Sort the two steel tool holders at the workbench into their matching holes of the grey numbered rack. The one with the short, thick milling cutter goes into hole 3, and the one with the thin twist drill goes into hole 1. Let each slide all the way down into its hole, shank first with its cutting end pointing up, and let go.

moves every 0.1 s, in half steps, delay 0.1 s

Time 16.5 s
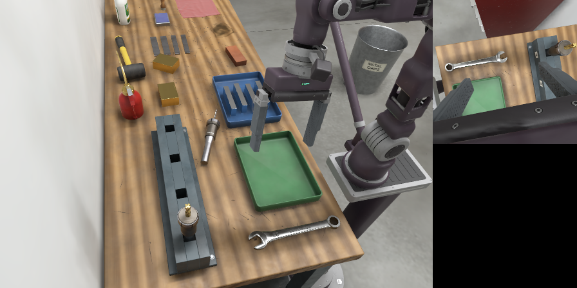C550 R539619350495595469405486472110e604561379

hold
R494506495501498502500
R483514490501492504492
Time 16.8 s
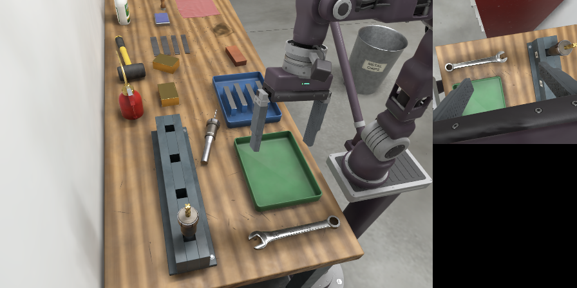C550 R539619350495595469405486472110e604561379

R475522486501484509500
R473522487502476513488
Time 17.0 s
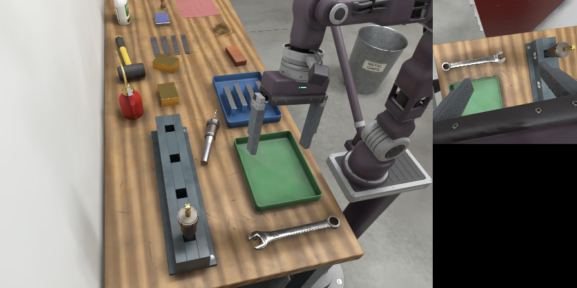C550 R537620349495595469406484469110e602561378

R473522487505470516500
R473520487507468520489
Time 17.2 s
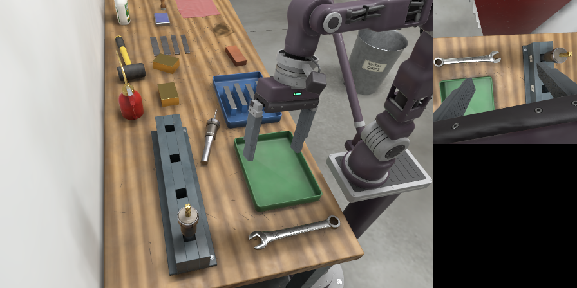C550 R534623348493595470411480460098e601561377

R473520487507466520500
R476518488507466520496
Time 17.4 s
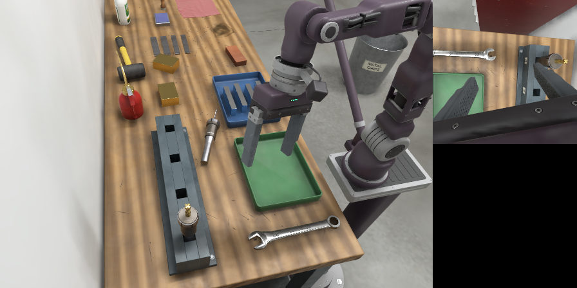C550 R531625347490595471417476449093e600561377

R476518488509466519500
R476518488509464519495
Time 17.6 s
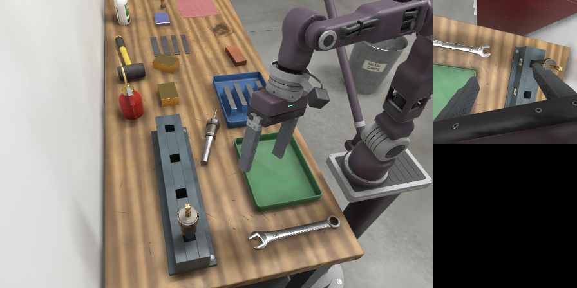C550 R529627345487595472426472439089e599561376

R476520488509464519500
R476518488509466519496
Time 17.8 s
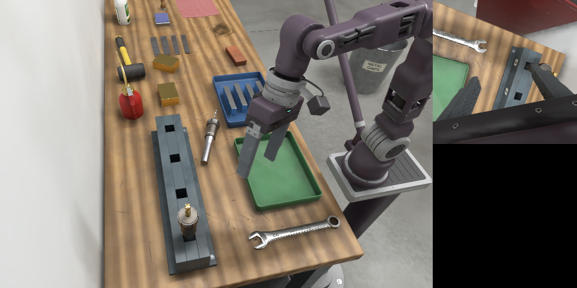C550 R526629344485595473436470429084e597562376

R476520488510466520500
R475520489511466519496
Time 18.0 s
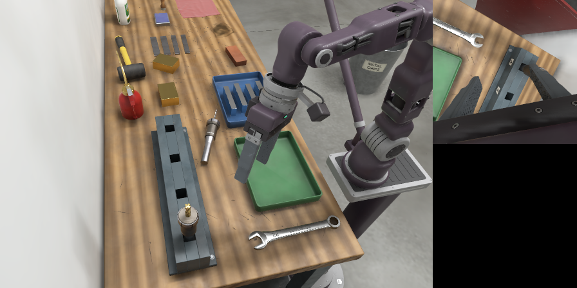C550 R524631343482595474447469421080e597562375

R475518489510466517500
R475518489510466517500
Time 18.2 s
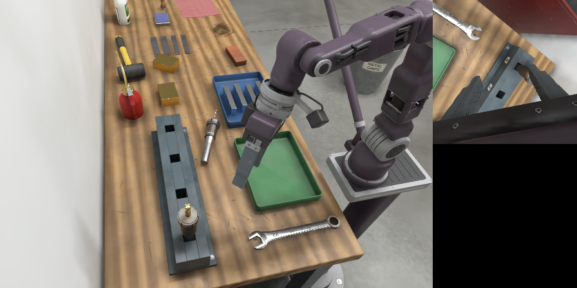C550 R521633342479595476459469414076e596562374

R476518488511466519500
R476520488513466518500
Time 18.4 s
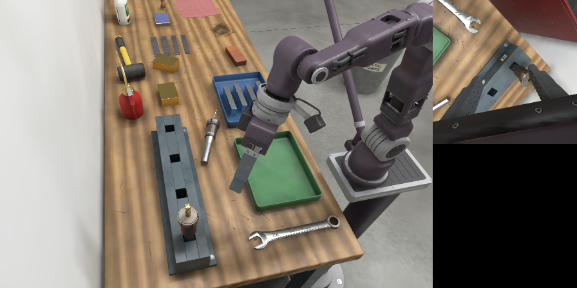C550 R519635341476594477471470409076e594563374

R476520488513466518500
R476520488513466518500
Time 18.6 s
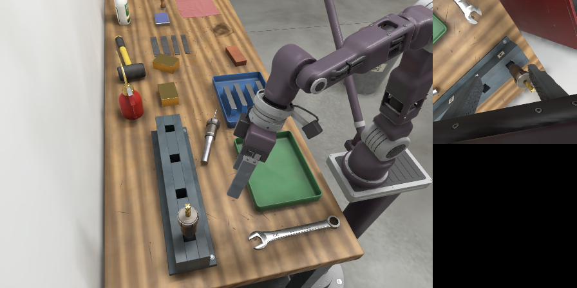C550 R517636340474594478481472406076e593563373

R476518488515466517500
R477520489515466517500
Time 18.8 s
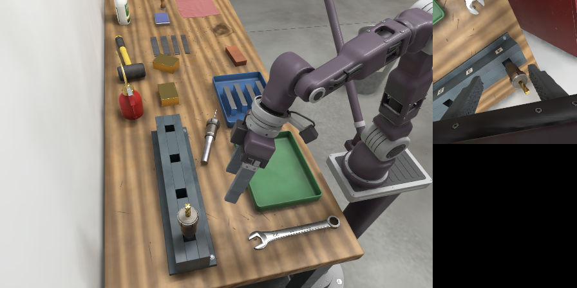C550 R515638339471593479494476403076e592563372

R476520491515466517500
R476520491515466517500
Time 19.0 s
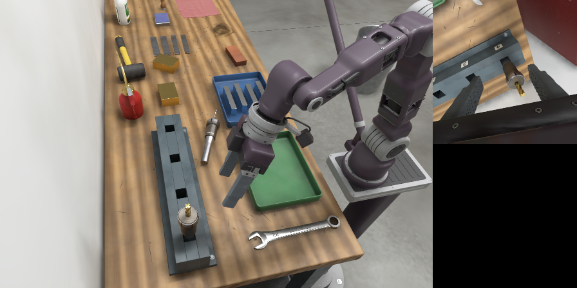C550 R512641337468593480511483402076e591564371

R475520489516468515500
R475522489516468515500
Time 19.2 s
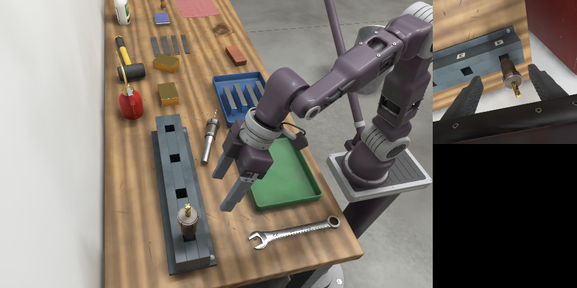C550 R509643336465592481523489403076e589564371

R473524487514474512500
R473526487509482509500
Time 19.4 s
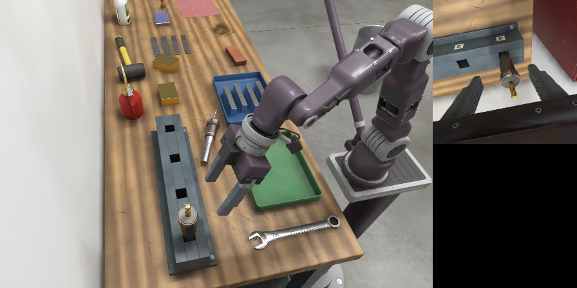C550 R506645335463591482534496406076e587565370

R480520490504490505500
hold
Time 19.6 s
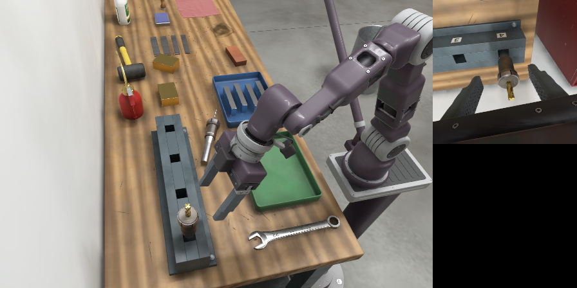C550 R504648334462591483539499408076e585566368

hold
hold
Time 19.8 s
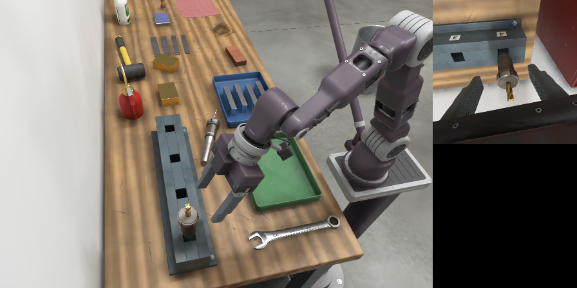C550 R503648333461590483540499408076e584567368

R490510497
R479524491
R464540484
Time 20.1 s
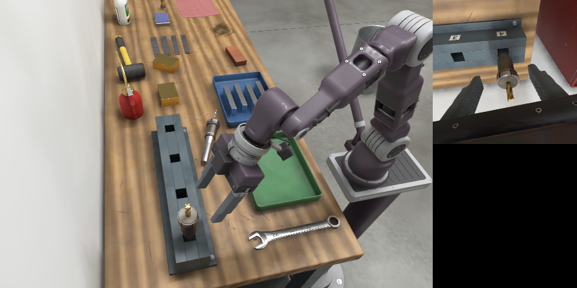C550 R503649333461590482540499408076e583567368

R456546480501500502500
R457544482
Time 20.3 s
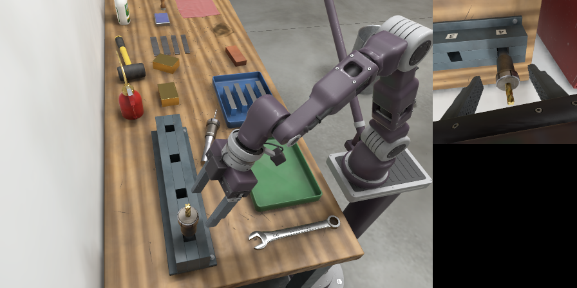C550 R499653332461591483540499408076e579569366

R464536484
R473528487
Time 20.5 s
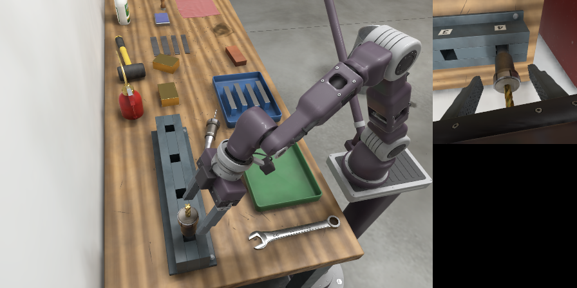C550 R495657330461591483540500408076e574572363

R481520491500500500460
R488510494500500500460
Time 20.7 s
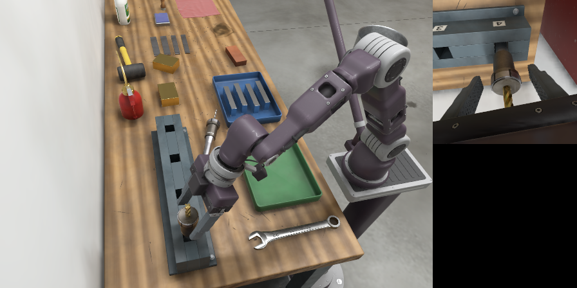C550 R492660329461591483540500408076e571574362

R493504498498500501460
hold
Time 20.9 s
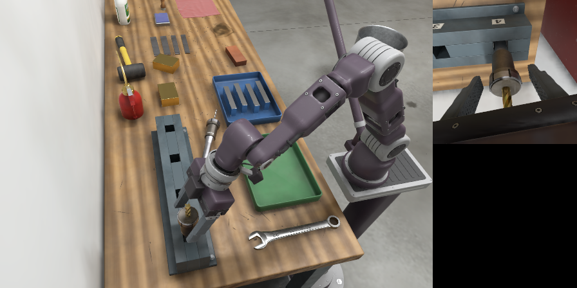C550 R491662328461591483540500408076e569576361

R500500500500500500460
R500500500500500500490
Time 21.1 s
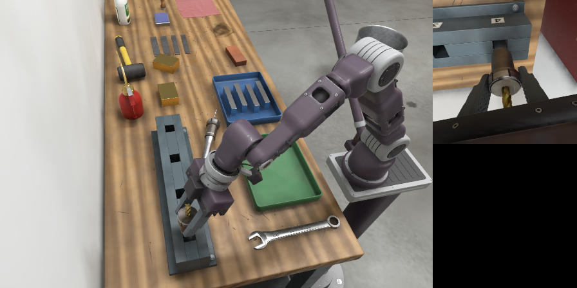C550 R490662328461590483540500408045e570576361

R500500500500500500490
R500500500500500500490
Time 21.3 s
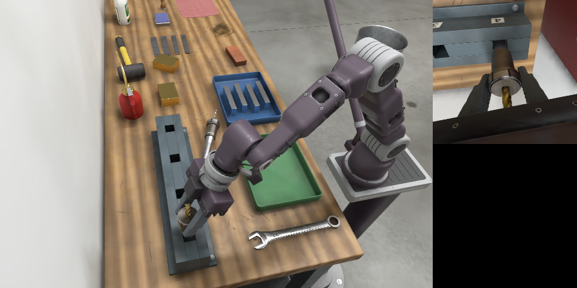C550 R490662328461590483540500408045e569576361

hold
hold
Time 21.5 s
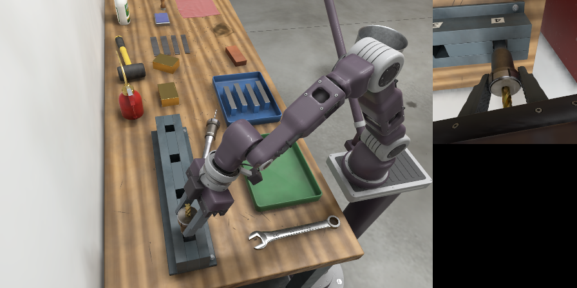C550 R490662328461590483540500408045e569576361

hold
R501484502
R501464502
R500438500
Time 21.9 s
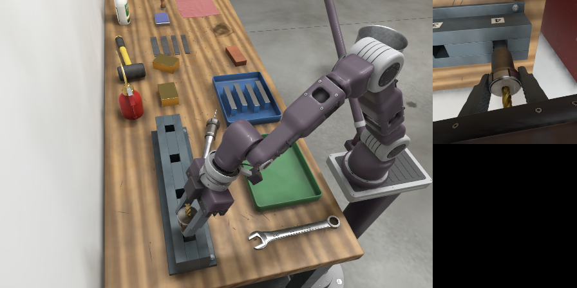C550 R491662328461591483540500408045e570575361

R499426498
R500414500
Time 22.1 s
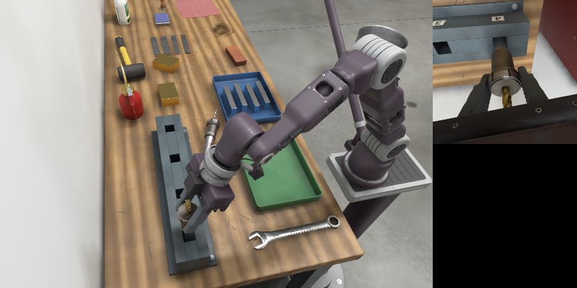C550 R491656328462591483540500408045e571574362

R498412507
R492418526498504501500
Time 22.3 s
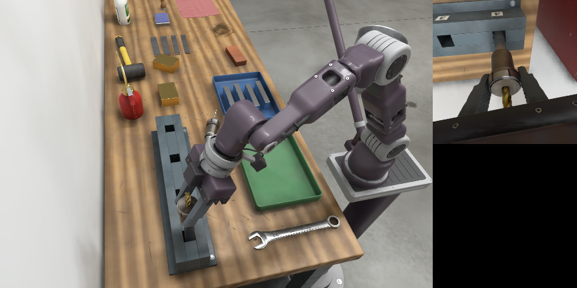C550 R491649328462591483540500408045e572573363

R483434552498506501500
R476456582501510502500
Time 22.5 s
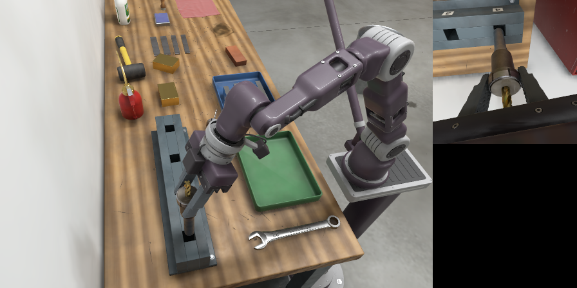C550 R490640330462591483539500408045e573572365

R473480599501510502500
R474504603500512500500
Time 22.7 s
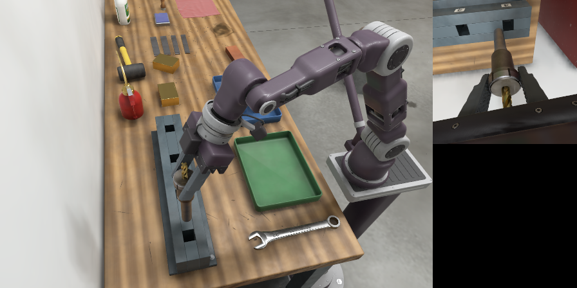C550 R488636338461591484536500407045e574571368

R477522594500512500500
R484534566
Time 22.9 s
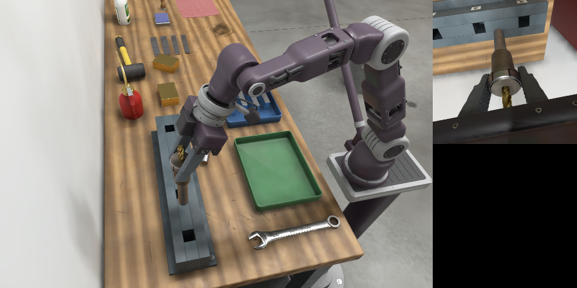C550 R486636348461591485533499406045e573571372

R493534538502504499500
R498522514
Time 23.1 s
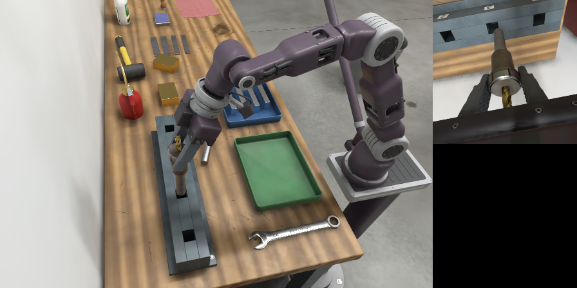C550 R483640356460591487530500405045e572571374

R501506504
hold
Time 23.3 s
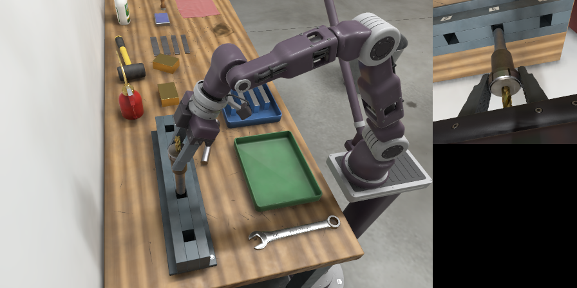C550 R483643357460591487529500404045e571572374

hold
hold
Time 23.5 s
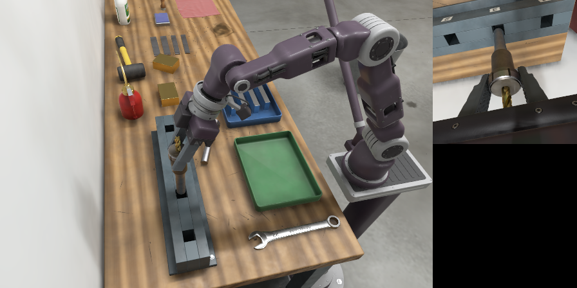C550 R483643358460591488529500404045e571572374

R502498499
R502504499
R499508498
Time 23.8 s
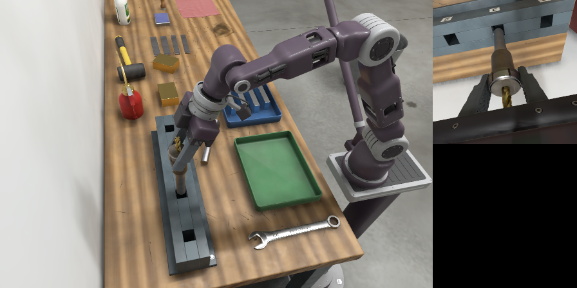C550 R483643357460591488529500404045e571572374

R500508500
R500508500
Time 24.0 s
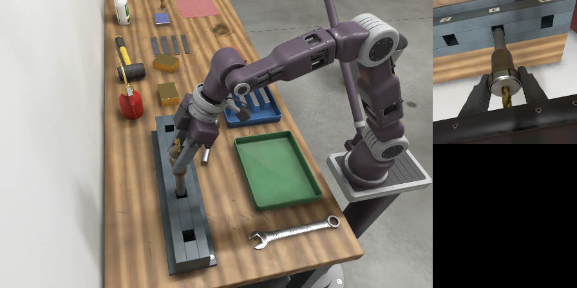C550 R483645357460591488529500404045e571572374

R501508502
R501506502
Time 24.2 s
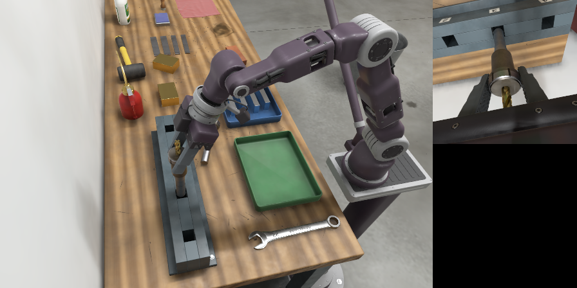C550 R483646357460591488529500404045e570572374

R503502500
hold
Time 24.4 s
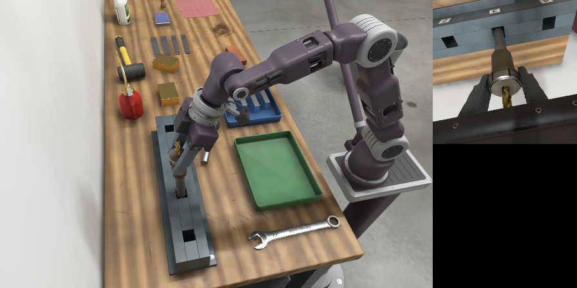C550 R483647357460591488529500404045e570572374

hold
hold
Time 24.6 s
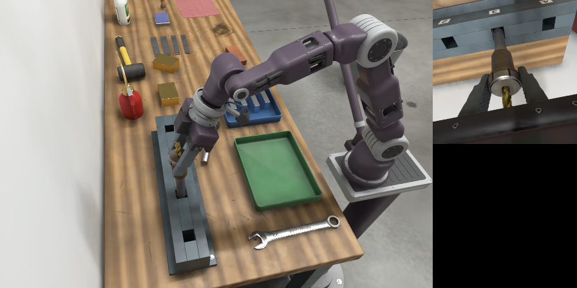C550 R483647357460591488529500404045e570572374

R500512500
R500530500
R501546502
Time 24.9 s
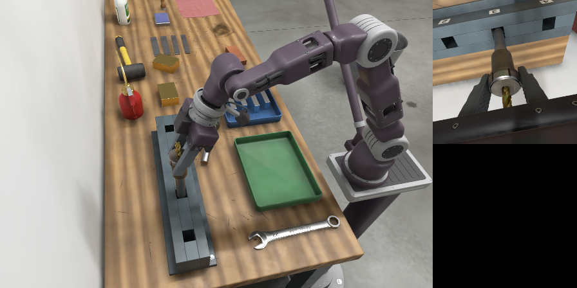C550 R483648357460591488529500404045e570573374

R501548502
R503546500
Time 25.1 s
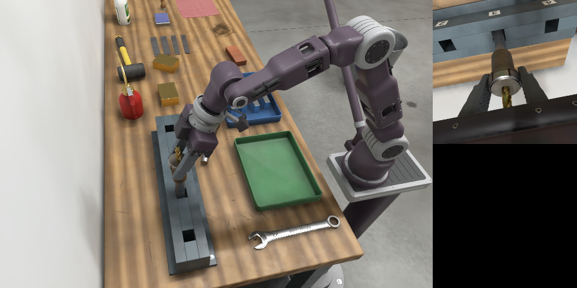C550 R483652357460591488529500404045e569573374

R502536499
R503526500
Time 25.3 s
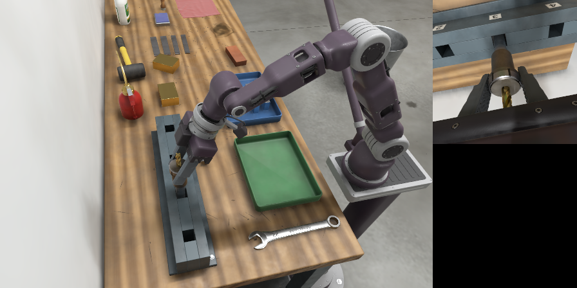C550 R483658357460591487529500404045e567574373

R503516500
hold
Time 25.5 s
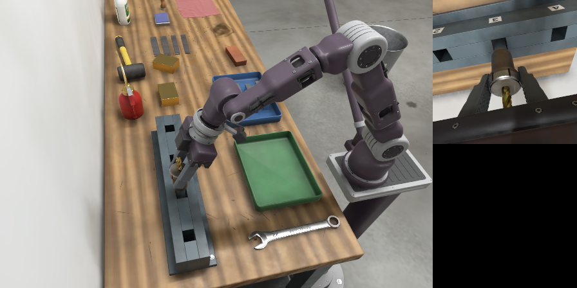C550 R483661357460591488529500404045e566575373

hold
R500502500500500500531
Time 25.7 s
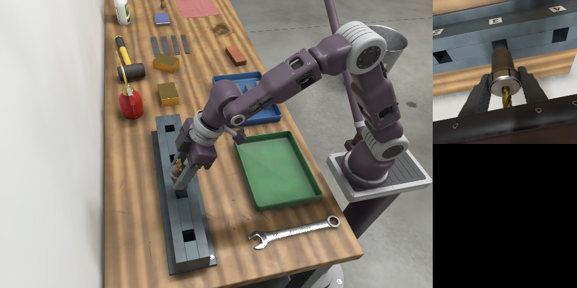C550 R483662357460591488529500404045e566575373

hold
R500500500
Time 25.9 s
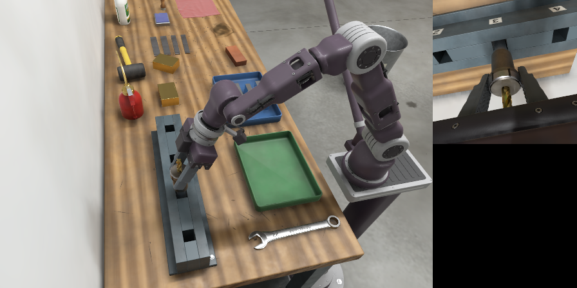C550 R483662357460591488529500404045e566575373

hold
hold
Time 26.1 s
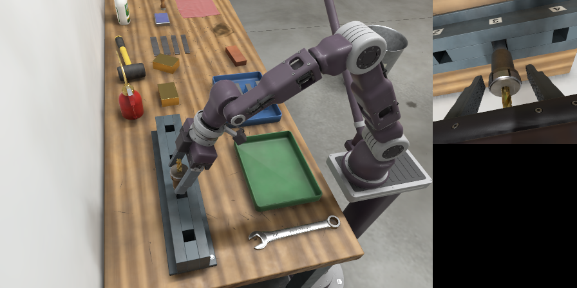C550 R483662357460591488529500404076e566575373

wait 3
R507484502
R516464505500502500500
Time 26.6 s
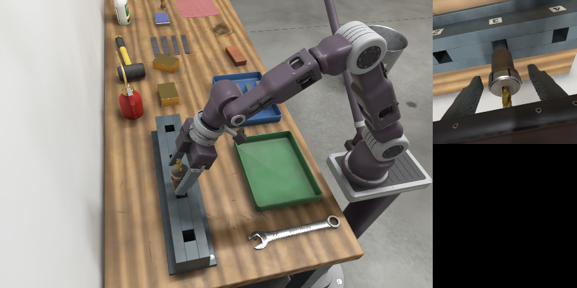C550 R483662357460591488529500404076e566575373

R526442508495510496500
R531432512489518495500
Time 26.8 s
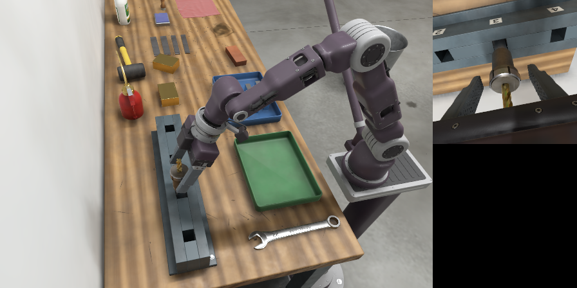C550 R485659358460591488529500404076e569574373

R530438518485526493500
R527454527483530490496
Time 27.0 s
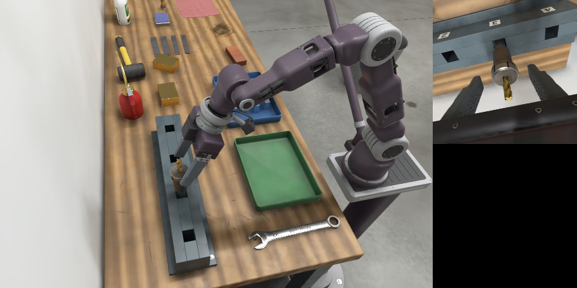C550 R488652359460591487523496403076e573571374

R522472536480534490500
R517482544480534490494
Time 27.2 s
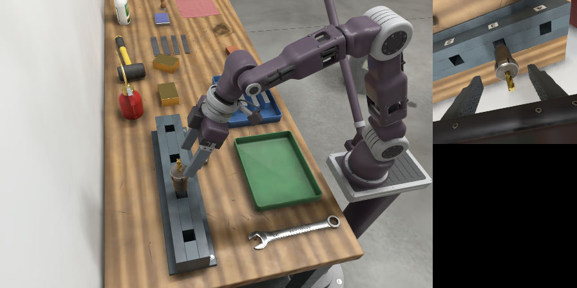C550 R490647361461591486513490401076e576569376

R514490547482534489500
R513494548482534489500
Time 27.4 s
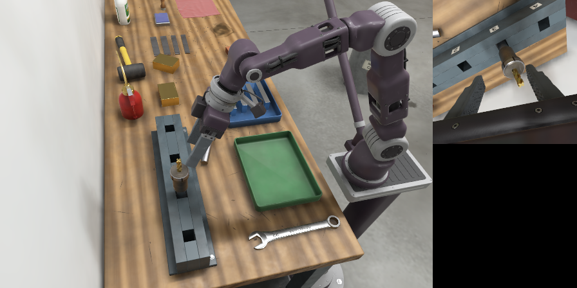C550 R492645365462591484501483401070e578568378

R513498548482534489500
R512500551482534489497
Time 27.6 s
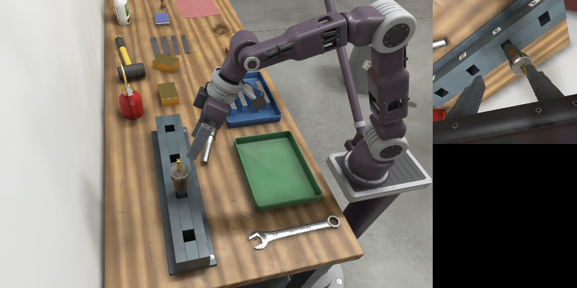C550 R494644370464592482489477403070e578568380

R511502549483534487500
R511504549483534487500
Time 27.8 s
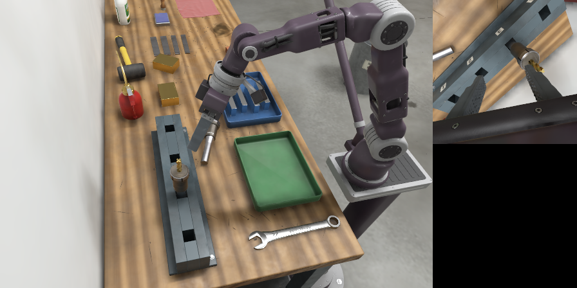C550 R495644375465592480476471407067e578568382

R511506549483534487500
R509508550483534487496
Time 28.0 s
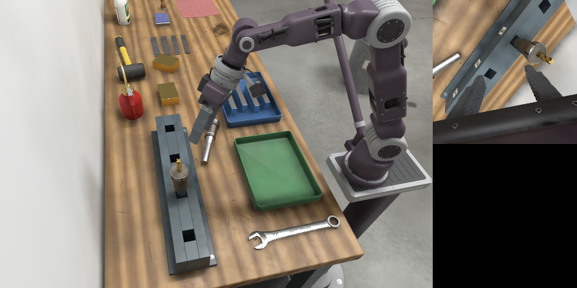C550 R496644380467592479464467413067e578568384

R511508549482534486500
R511508549483532487500
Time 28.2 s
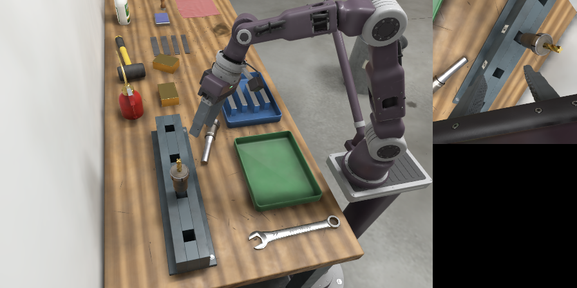C550 R497645383467592478456464418063e577568386

R508510549485534486500
R508512549485534486497
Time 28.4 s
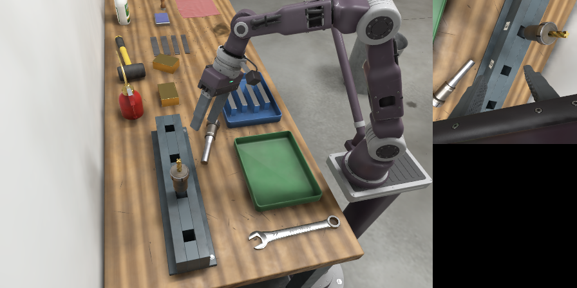C550 R498645389469592476444462426063e576569388

R508512549485534486500
R508512549485534486500
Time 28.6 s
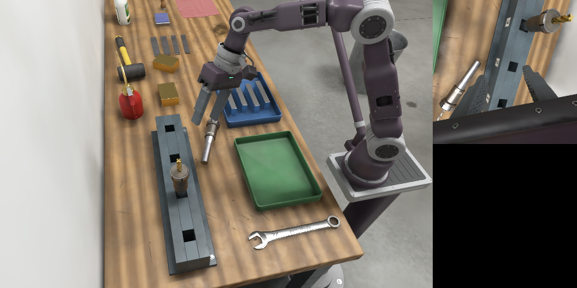C550 R499647394471592474432461438060e575570390

R508514549484534485500
R508514549487532485500
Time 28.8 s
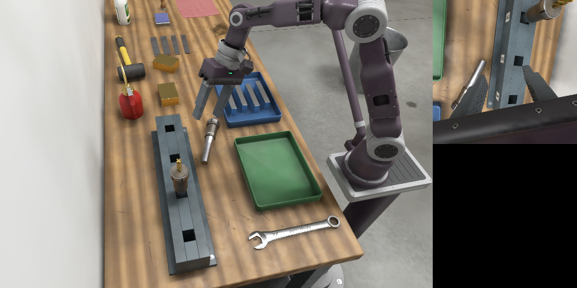C550 R500648398471592473426461446060e573571392

R507516547487534485500
R507516547487534485500
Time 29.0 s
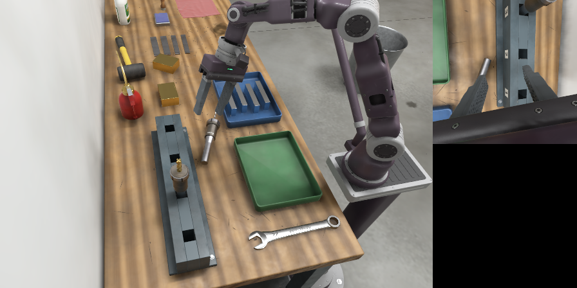C550 R501649404473592470416463460060e571573395

R509518546485534483500
R509520546485532483500
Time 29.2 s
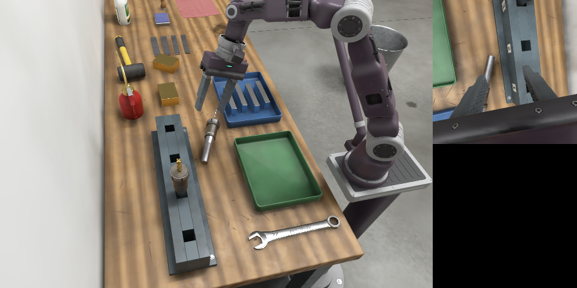C550 R502651409474592469410466472060e569574397

R507522547485534483500
R506524545488534484500
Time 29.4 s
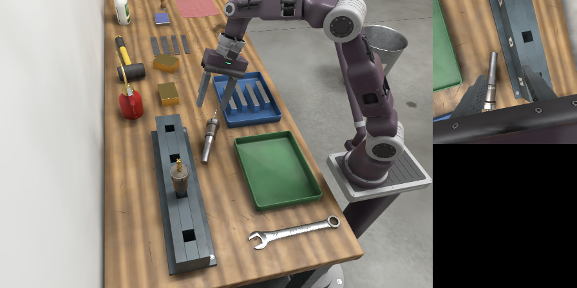C550 R503653413476591467406470485060e567576400

R507532547488532484500
R507540550489530485500
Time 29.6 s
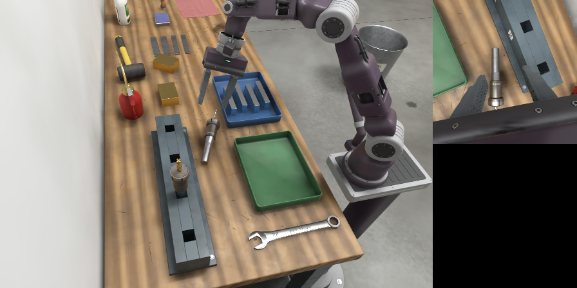C550 R503655417477591466404474494060e565579404

R504544539493522490500
R503542525496512495500
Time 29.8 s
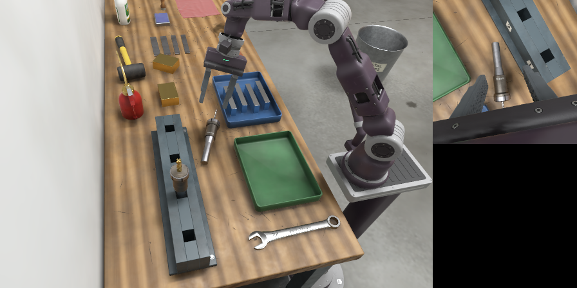C550 R504659423479591464402480509060e563582407

R501528512
hold
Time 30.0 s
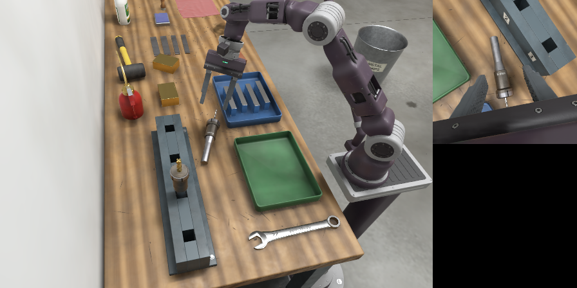C550 R505663426479591463402483514060e561584409

R500502500502500499500
R500500500
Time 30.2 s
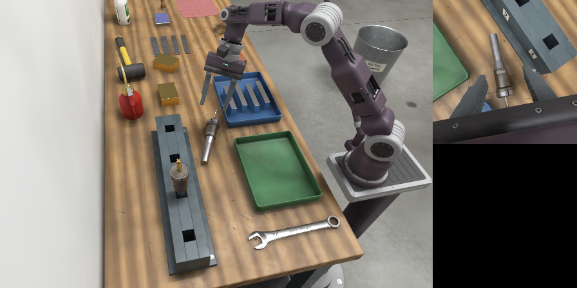C550 R505665426479591463403483514060e561585410

hold
hold
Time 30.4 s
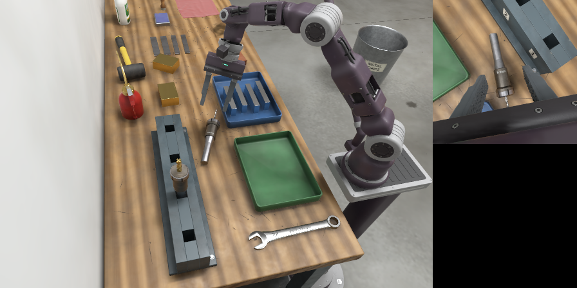C550 R505665426479591464402483514060e561585410

R501518502
R502538503
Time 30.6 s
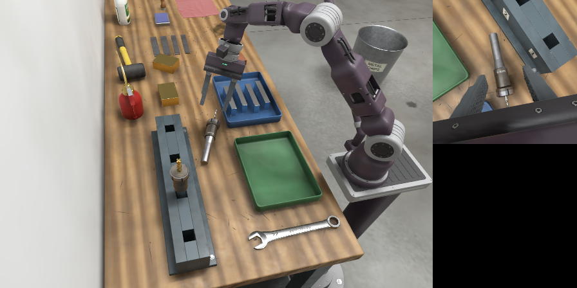C550 R505665426479591464402483514060e561585410

R504562505
R502578503
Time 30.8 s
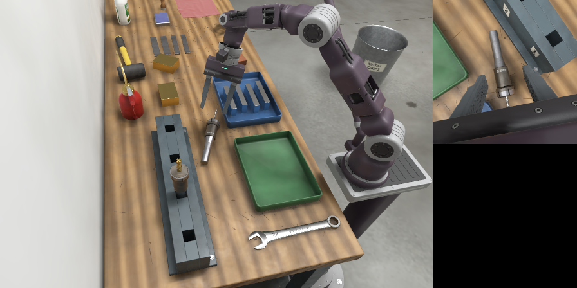C550 R505670427479591464402483514060e560586410

R499588498
R495586494
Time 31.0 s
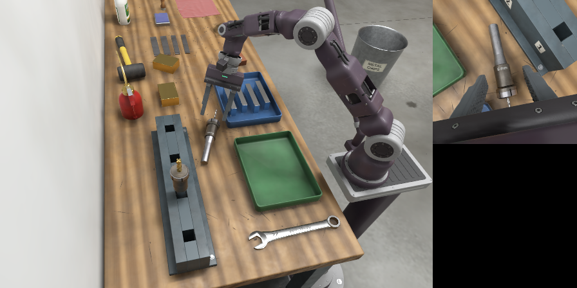C550 R505678427479591464402483514060e558589412

R496576491
R496562491
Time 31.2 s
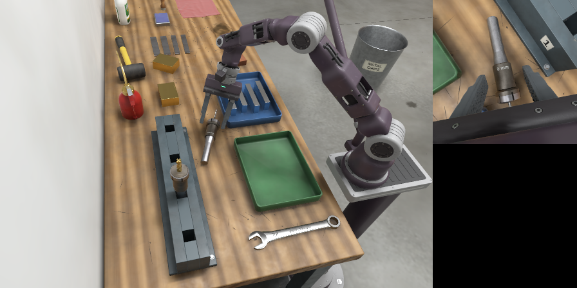C550 R504687426479591463402483514060e555592413

R495544494
R496530495500500500460
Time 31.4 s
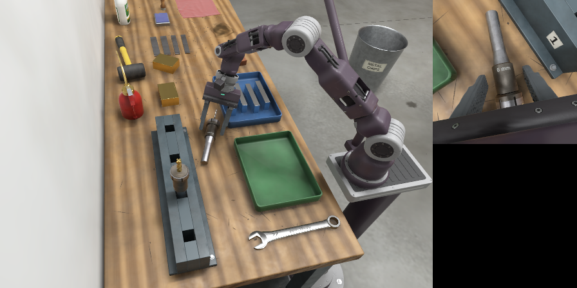C550 R504693425479591463402483514060e553595414

R498518497500500500460
R500508497500500500460
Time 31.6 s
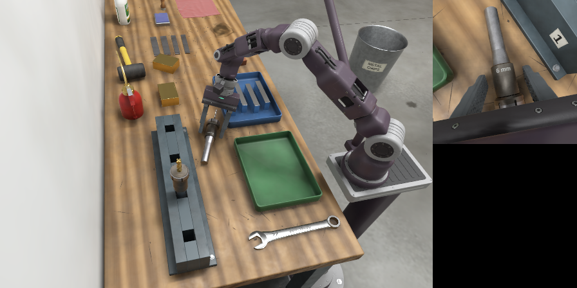C550 R504695425479591463402483514060e552597415

R500502500
R500500500500500500460
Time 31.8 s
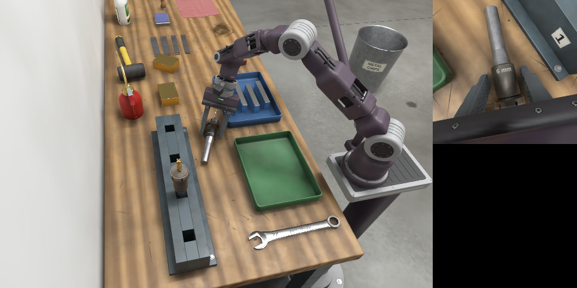C550 R504696425479591463402483514041e552598415

R501500502500500500464
hold
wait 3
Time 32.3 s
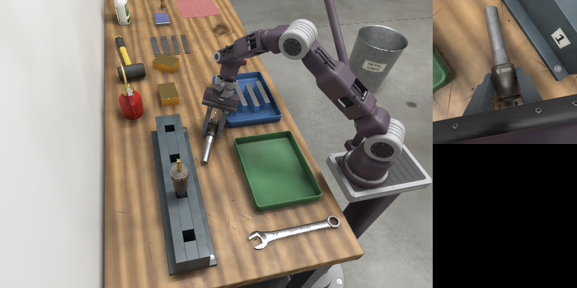C550 R504696425479591463402483514036e552597415

R500480500
R498460501501498502500
R494438499507492510500
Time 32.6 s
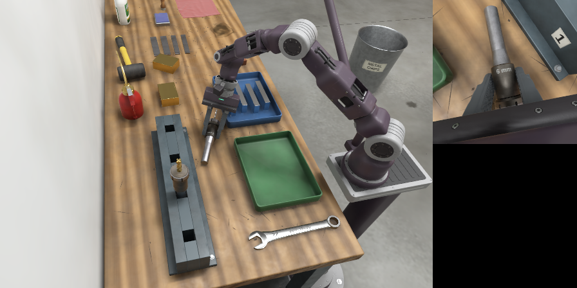C550 R504695425479591464402483514036e552597414

R494428502513486518500
R493432500515480524500
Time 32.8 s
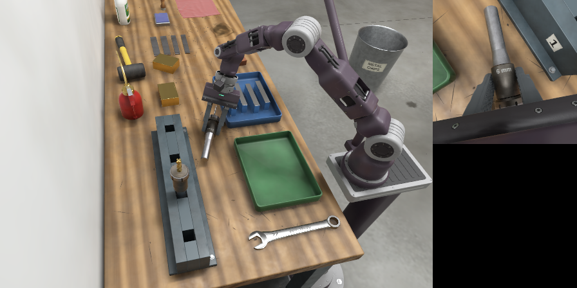C550 R503690425478591465403481511036e554593413

R491442501519478526500
R491450501519478526500
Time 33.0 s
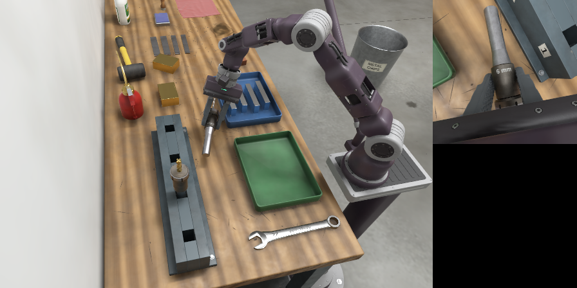C550 R503683425473591469404473504036e558588410

R490452500521478525500
R490452500521478525500
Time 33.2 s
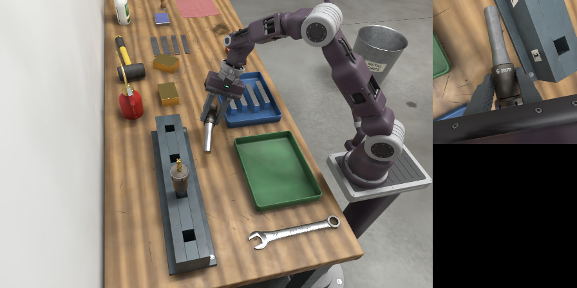C550 R502679425467591474407464494036e562583408

R489452498522478523500
R487452499522478523500
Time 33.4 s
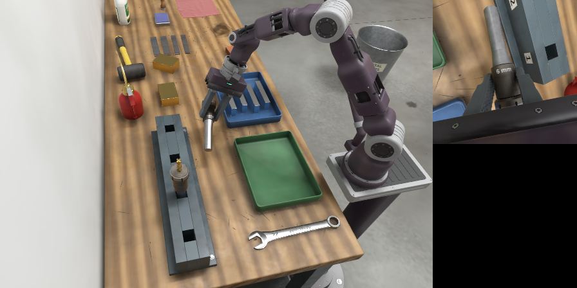C550 R500674425461589478411457484036e565580406

R486452498524478522500
R487452499524478522500
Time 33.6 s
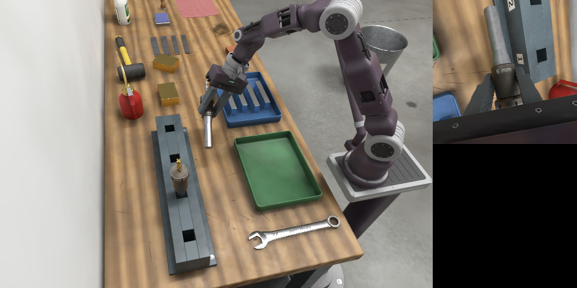C550 R499670425455588482416452473036e569577404

R485452496525480521500
R483452497525480521500
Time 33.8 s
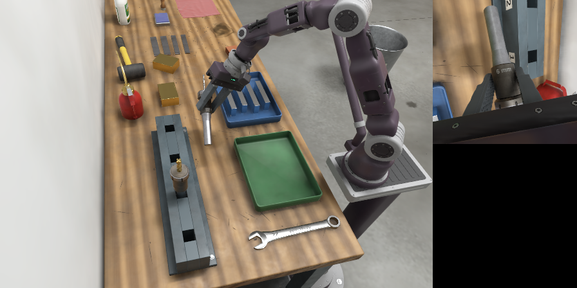C550 R498665425450586486423449463036e572574403

R482454496527480520500
R480454497528480522500
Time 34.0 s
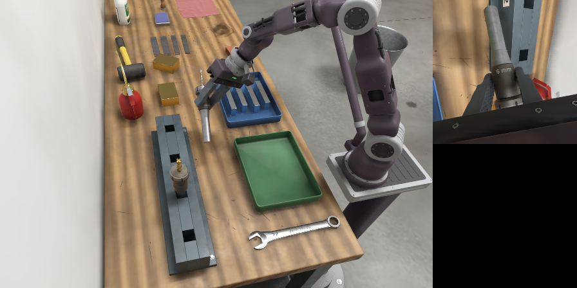C550 R496662425446584490427448455036e575572401

R479454495530480520500
R478454494530482518500
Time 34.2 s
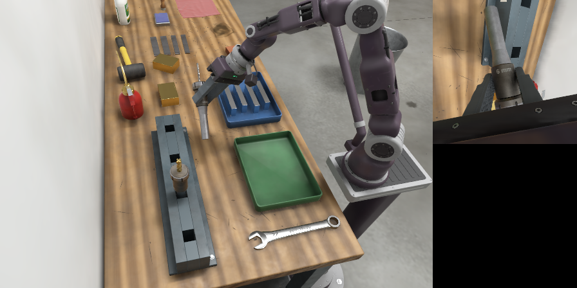C550 R494657424440579495437448442036e578570399

R475454493530482518500
R474458492530482518500
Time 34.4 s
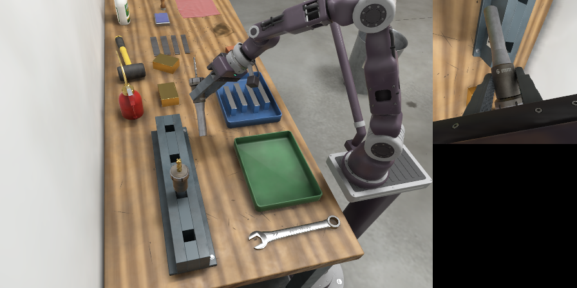C550 R492652424435576500444452433036e580569397

R473460490530484518500
R470462490533484518500
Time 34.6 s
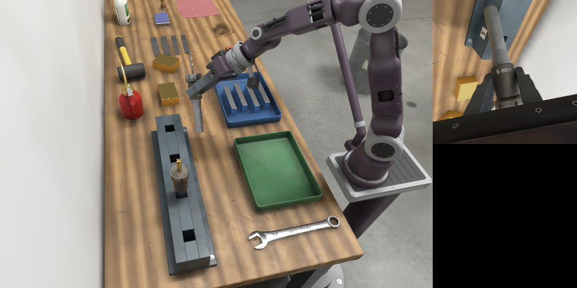C550 R489649423431572504451456425036e581568396

R467464489533484518500
R465468489533484515500
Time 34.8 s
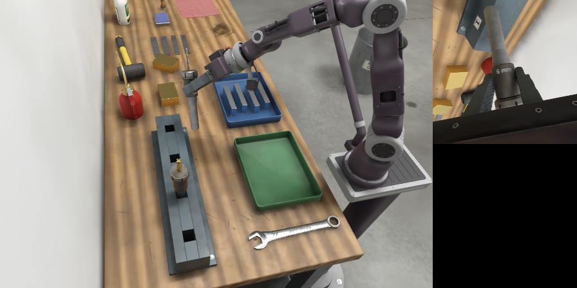C550 R486645422426567508457463417036e582567394

R462472486533486515500
R461482484535488514500
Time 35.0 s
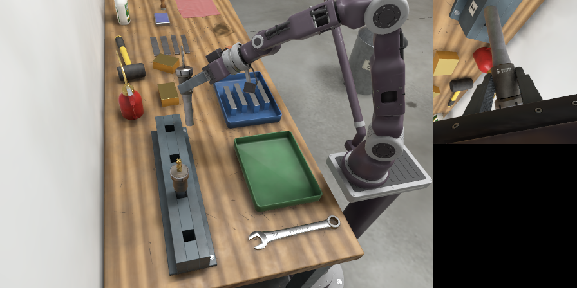C550 R482642421422562511464471411036e582567393

R459492485535488514500
R458510484534488512500
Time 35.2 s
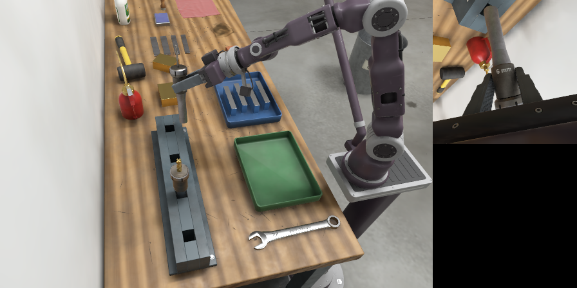C550 R478640420419556515469481407036e580568391

R461528484528490512500
R473540487518494507500e454524494
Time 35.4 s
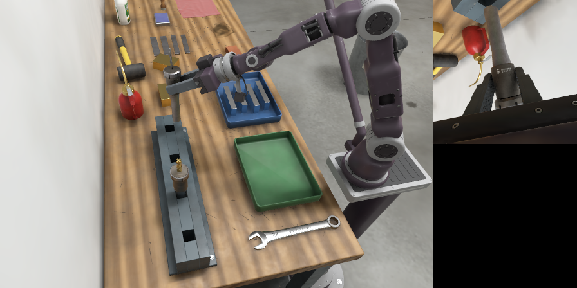C550 R474641418416550519474491404036e576569391

R486542495510498503500e462522498
R496528498
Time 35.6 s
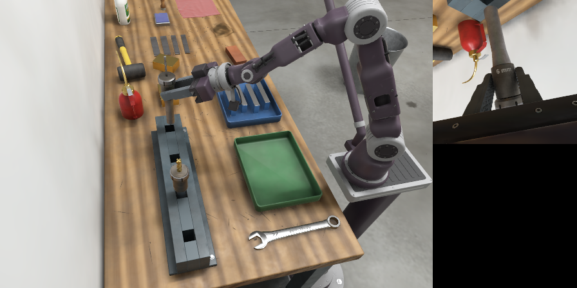C550 R470645417414546520476498403036e571572390

hold
hold
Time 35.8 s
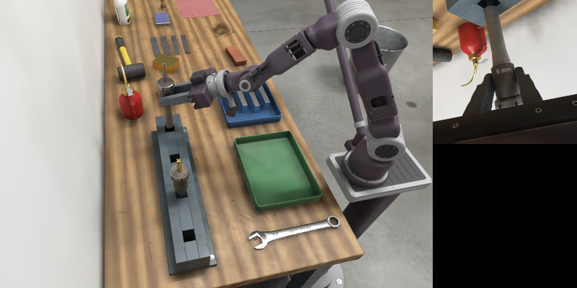C550 R470648417414546521476500403036e569573391

hold
hold
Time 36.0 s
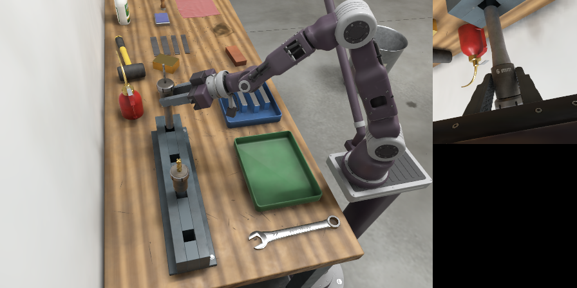C550 R470649417414546521476500403036e569574391

hold
R500502500
R500506500
R501508502
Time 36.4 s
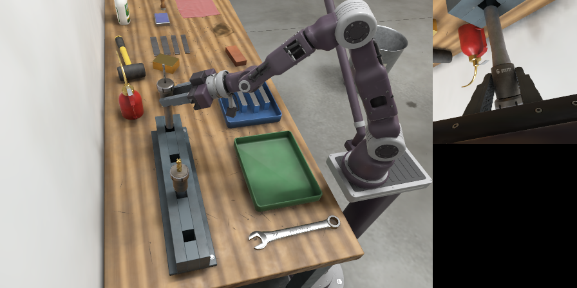C550 R470649417414546521476499403036e569574391

R503508500
R502510499
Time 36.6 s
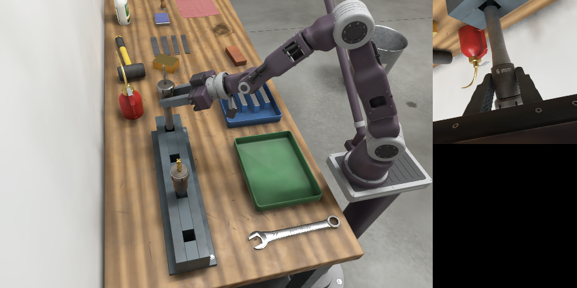C550 R470650417414546521476499403036e568574391

R502508499
R500504500
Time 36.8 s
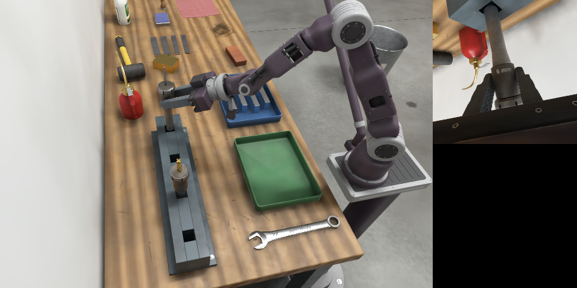C550 R470652417414546521476499403036e567575391

hold
R500498500501500502500
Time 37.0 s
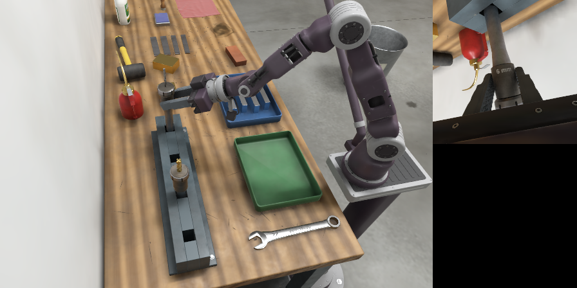C550 R470652417414546521476499403036e567575392

hold
hold
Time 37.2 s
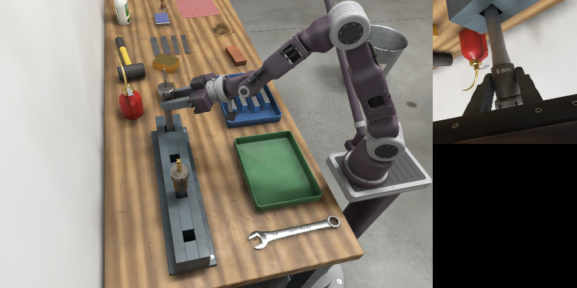C550 R470653417414546521476500403036e567575392

hold
R500512500
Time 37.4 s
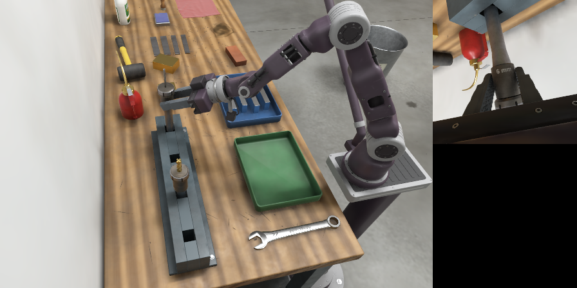C550 R470653417414546521476500403036e567575392

R500530500
R502546499
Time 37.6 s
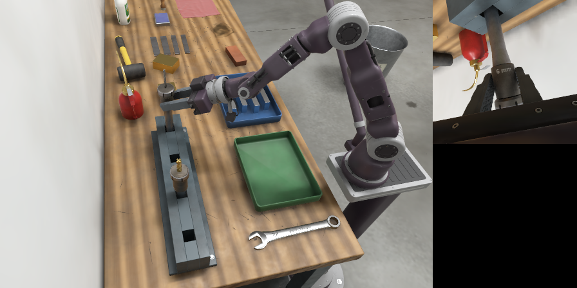C550 R470654417414546521476500403036e566575392

R502550499
R503548500
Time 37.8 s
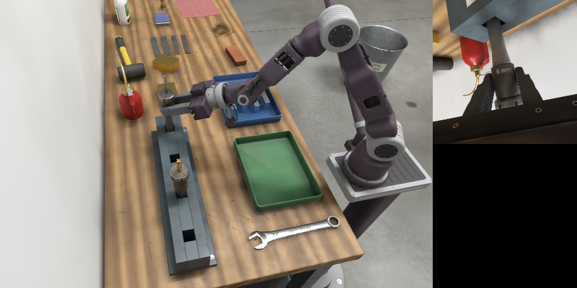C550 R470659417414546521476500403036e563578393

R501540502
R502526499
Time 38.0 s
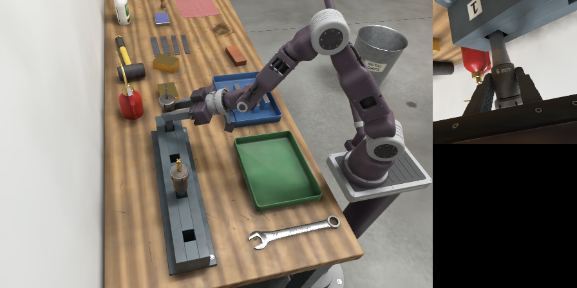C550 R470664417414546521476500403036e560581395

R502516499
R502506499
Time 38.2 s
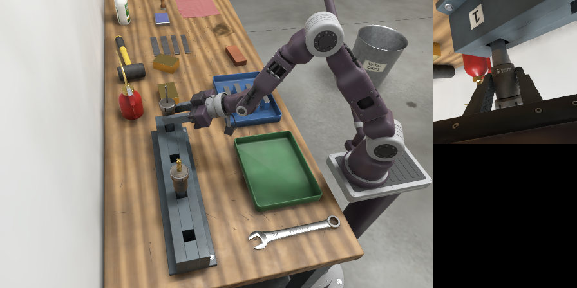C550 R470667417414546521476500403036e558582396

hold
R500500500
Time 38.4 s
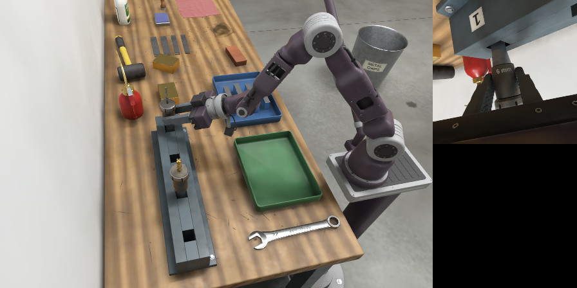C550 R470668417414546521476500403036e557583396

hold
hold
R500500500500500500534
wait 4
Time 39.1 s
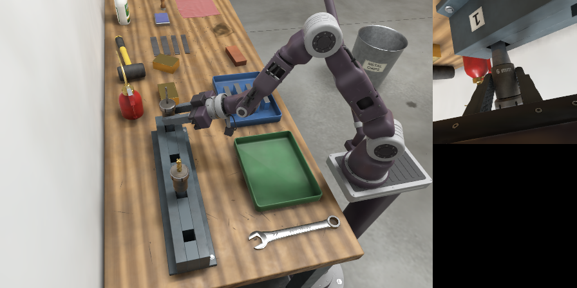C550 R470668417414546521476500403044e557583396

R500500500
hold
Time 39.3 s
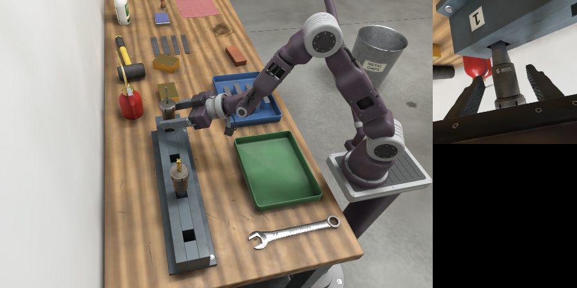C550 R470668417414546521476500403070e558583396

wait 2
R514492495
R530484493
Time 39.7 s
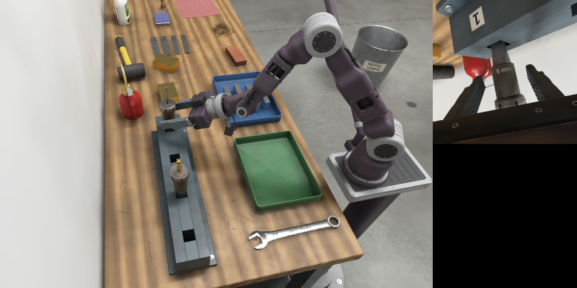C550 R470667417414546521476500403070e558583396

R546474489500500497500
R556468489498500494500
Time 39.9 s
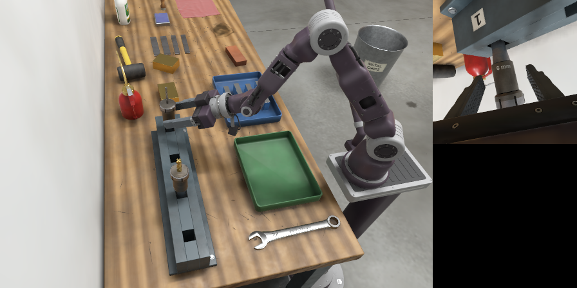C550 R474665416414546521476500403070e560581395

R559464486497500485500
R559466489495500476500
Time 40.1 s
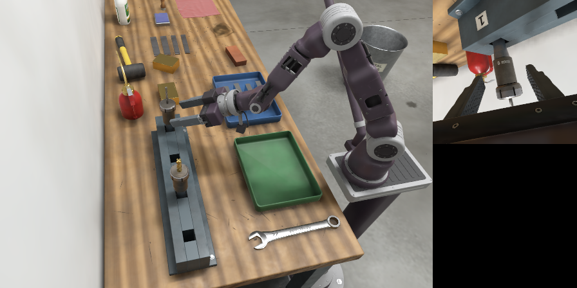C550 R479662415415548521476500403070e564577394

R558464487494500472500
R558460487493500470500
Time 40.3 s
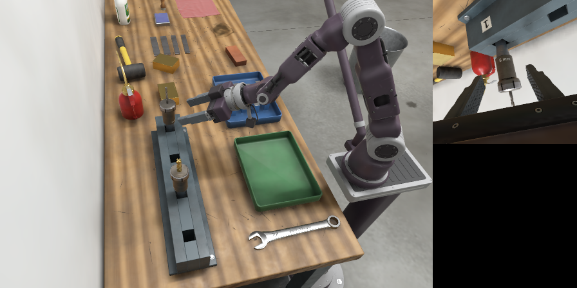C550 R484659414418554520476500403070e572572391

R547462486493500478500
R532468489494500485500
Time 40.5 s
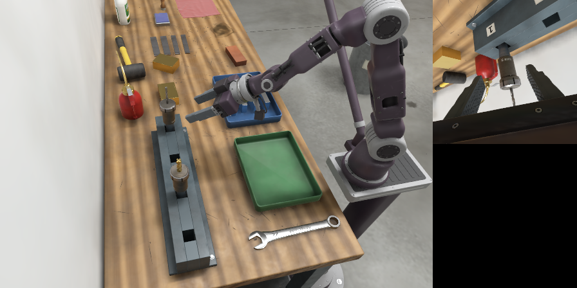C550 R490656413424562519476501403070e579568386

R516484495
hold
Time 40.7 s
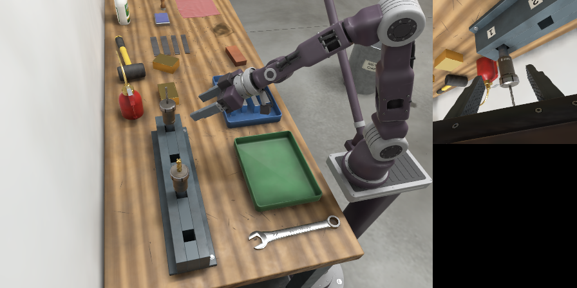C550 R493652411427566518476500403070e583566382

R501500502502500499500
hold
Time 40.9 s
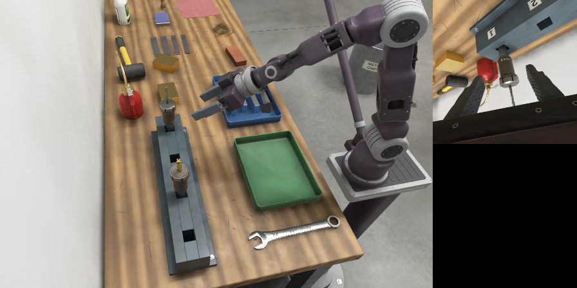C550 R494651411428567517476499403070e584565381

hold
R500500500
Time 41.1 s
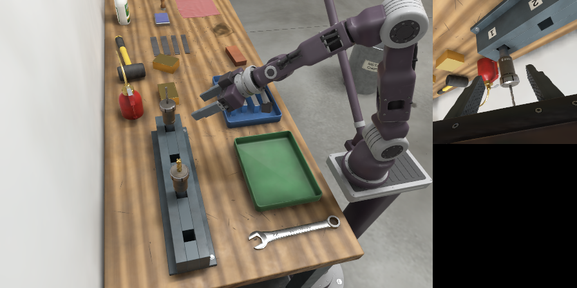C550 R494651411428567518476500403070e584565380

hold
hold
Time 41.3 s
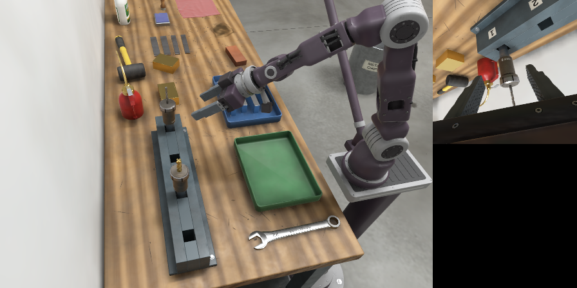C550 R494651411428567518476500403070e584565380

hold
hold
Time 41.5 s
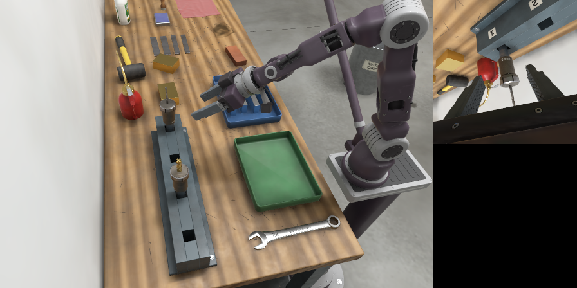C550 R494651411428567518476500403070e584565380

hold
hold
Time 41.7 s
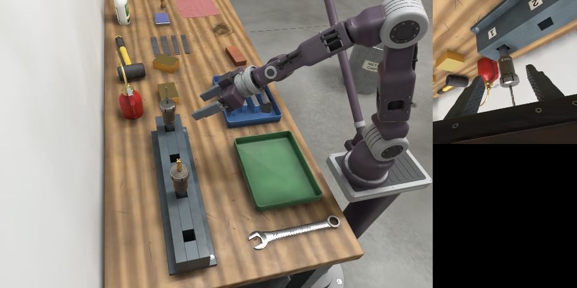C550 R494651411428567518476500403070e584565380

hold
hold
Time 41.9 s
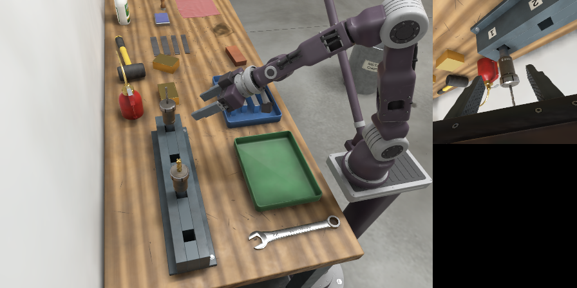C550 R494651411428567518476500403070e584565380

done
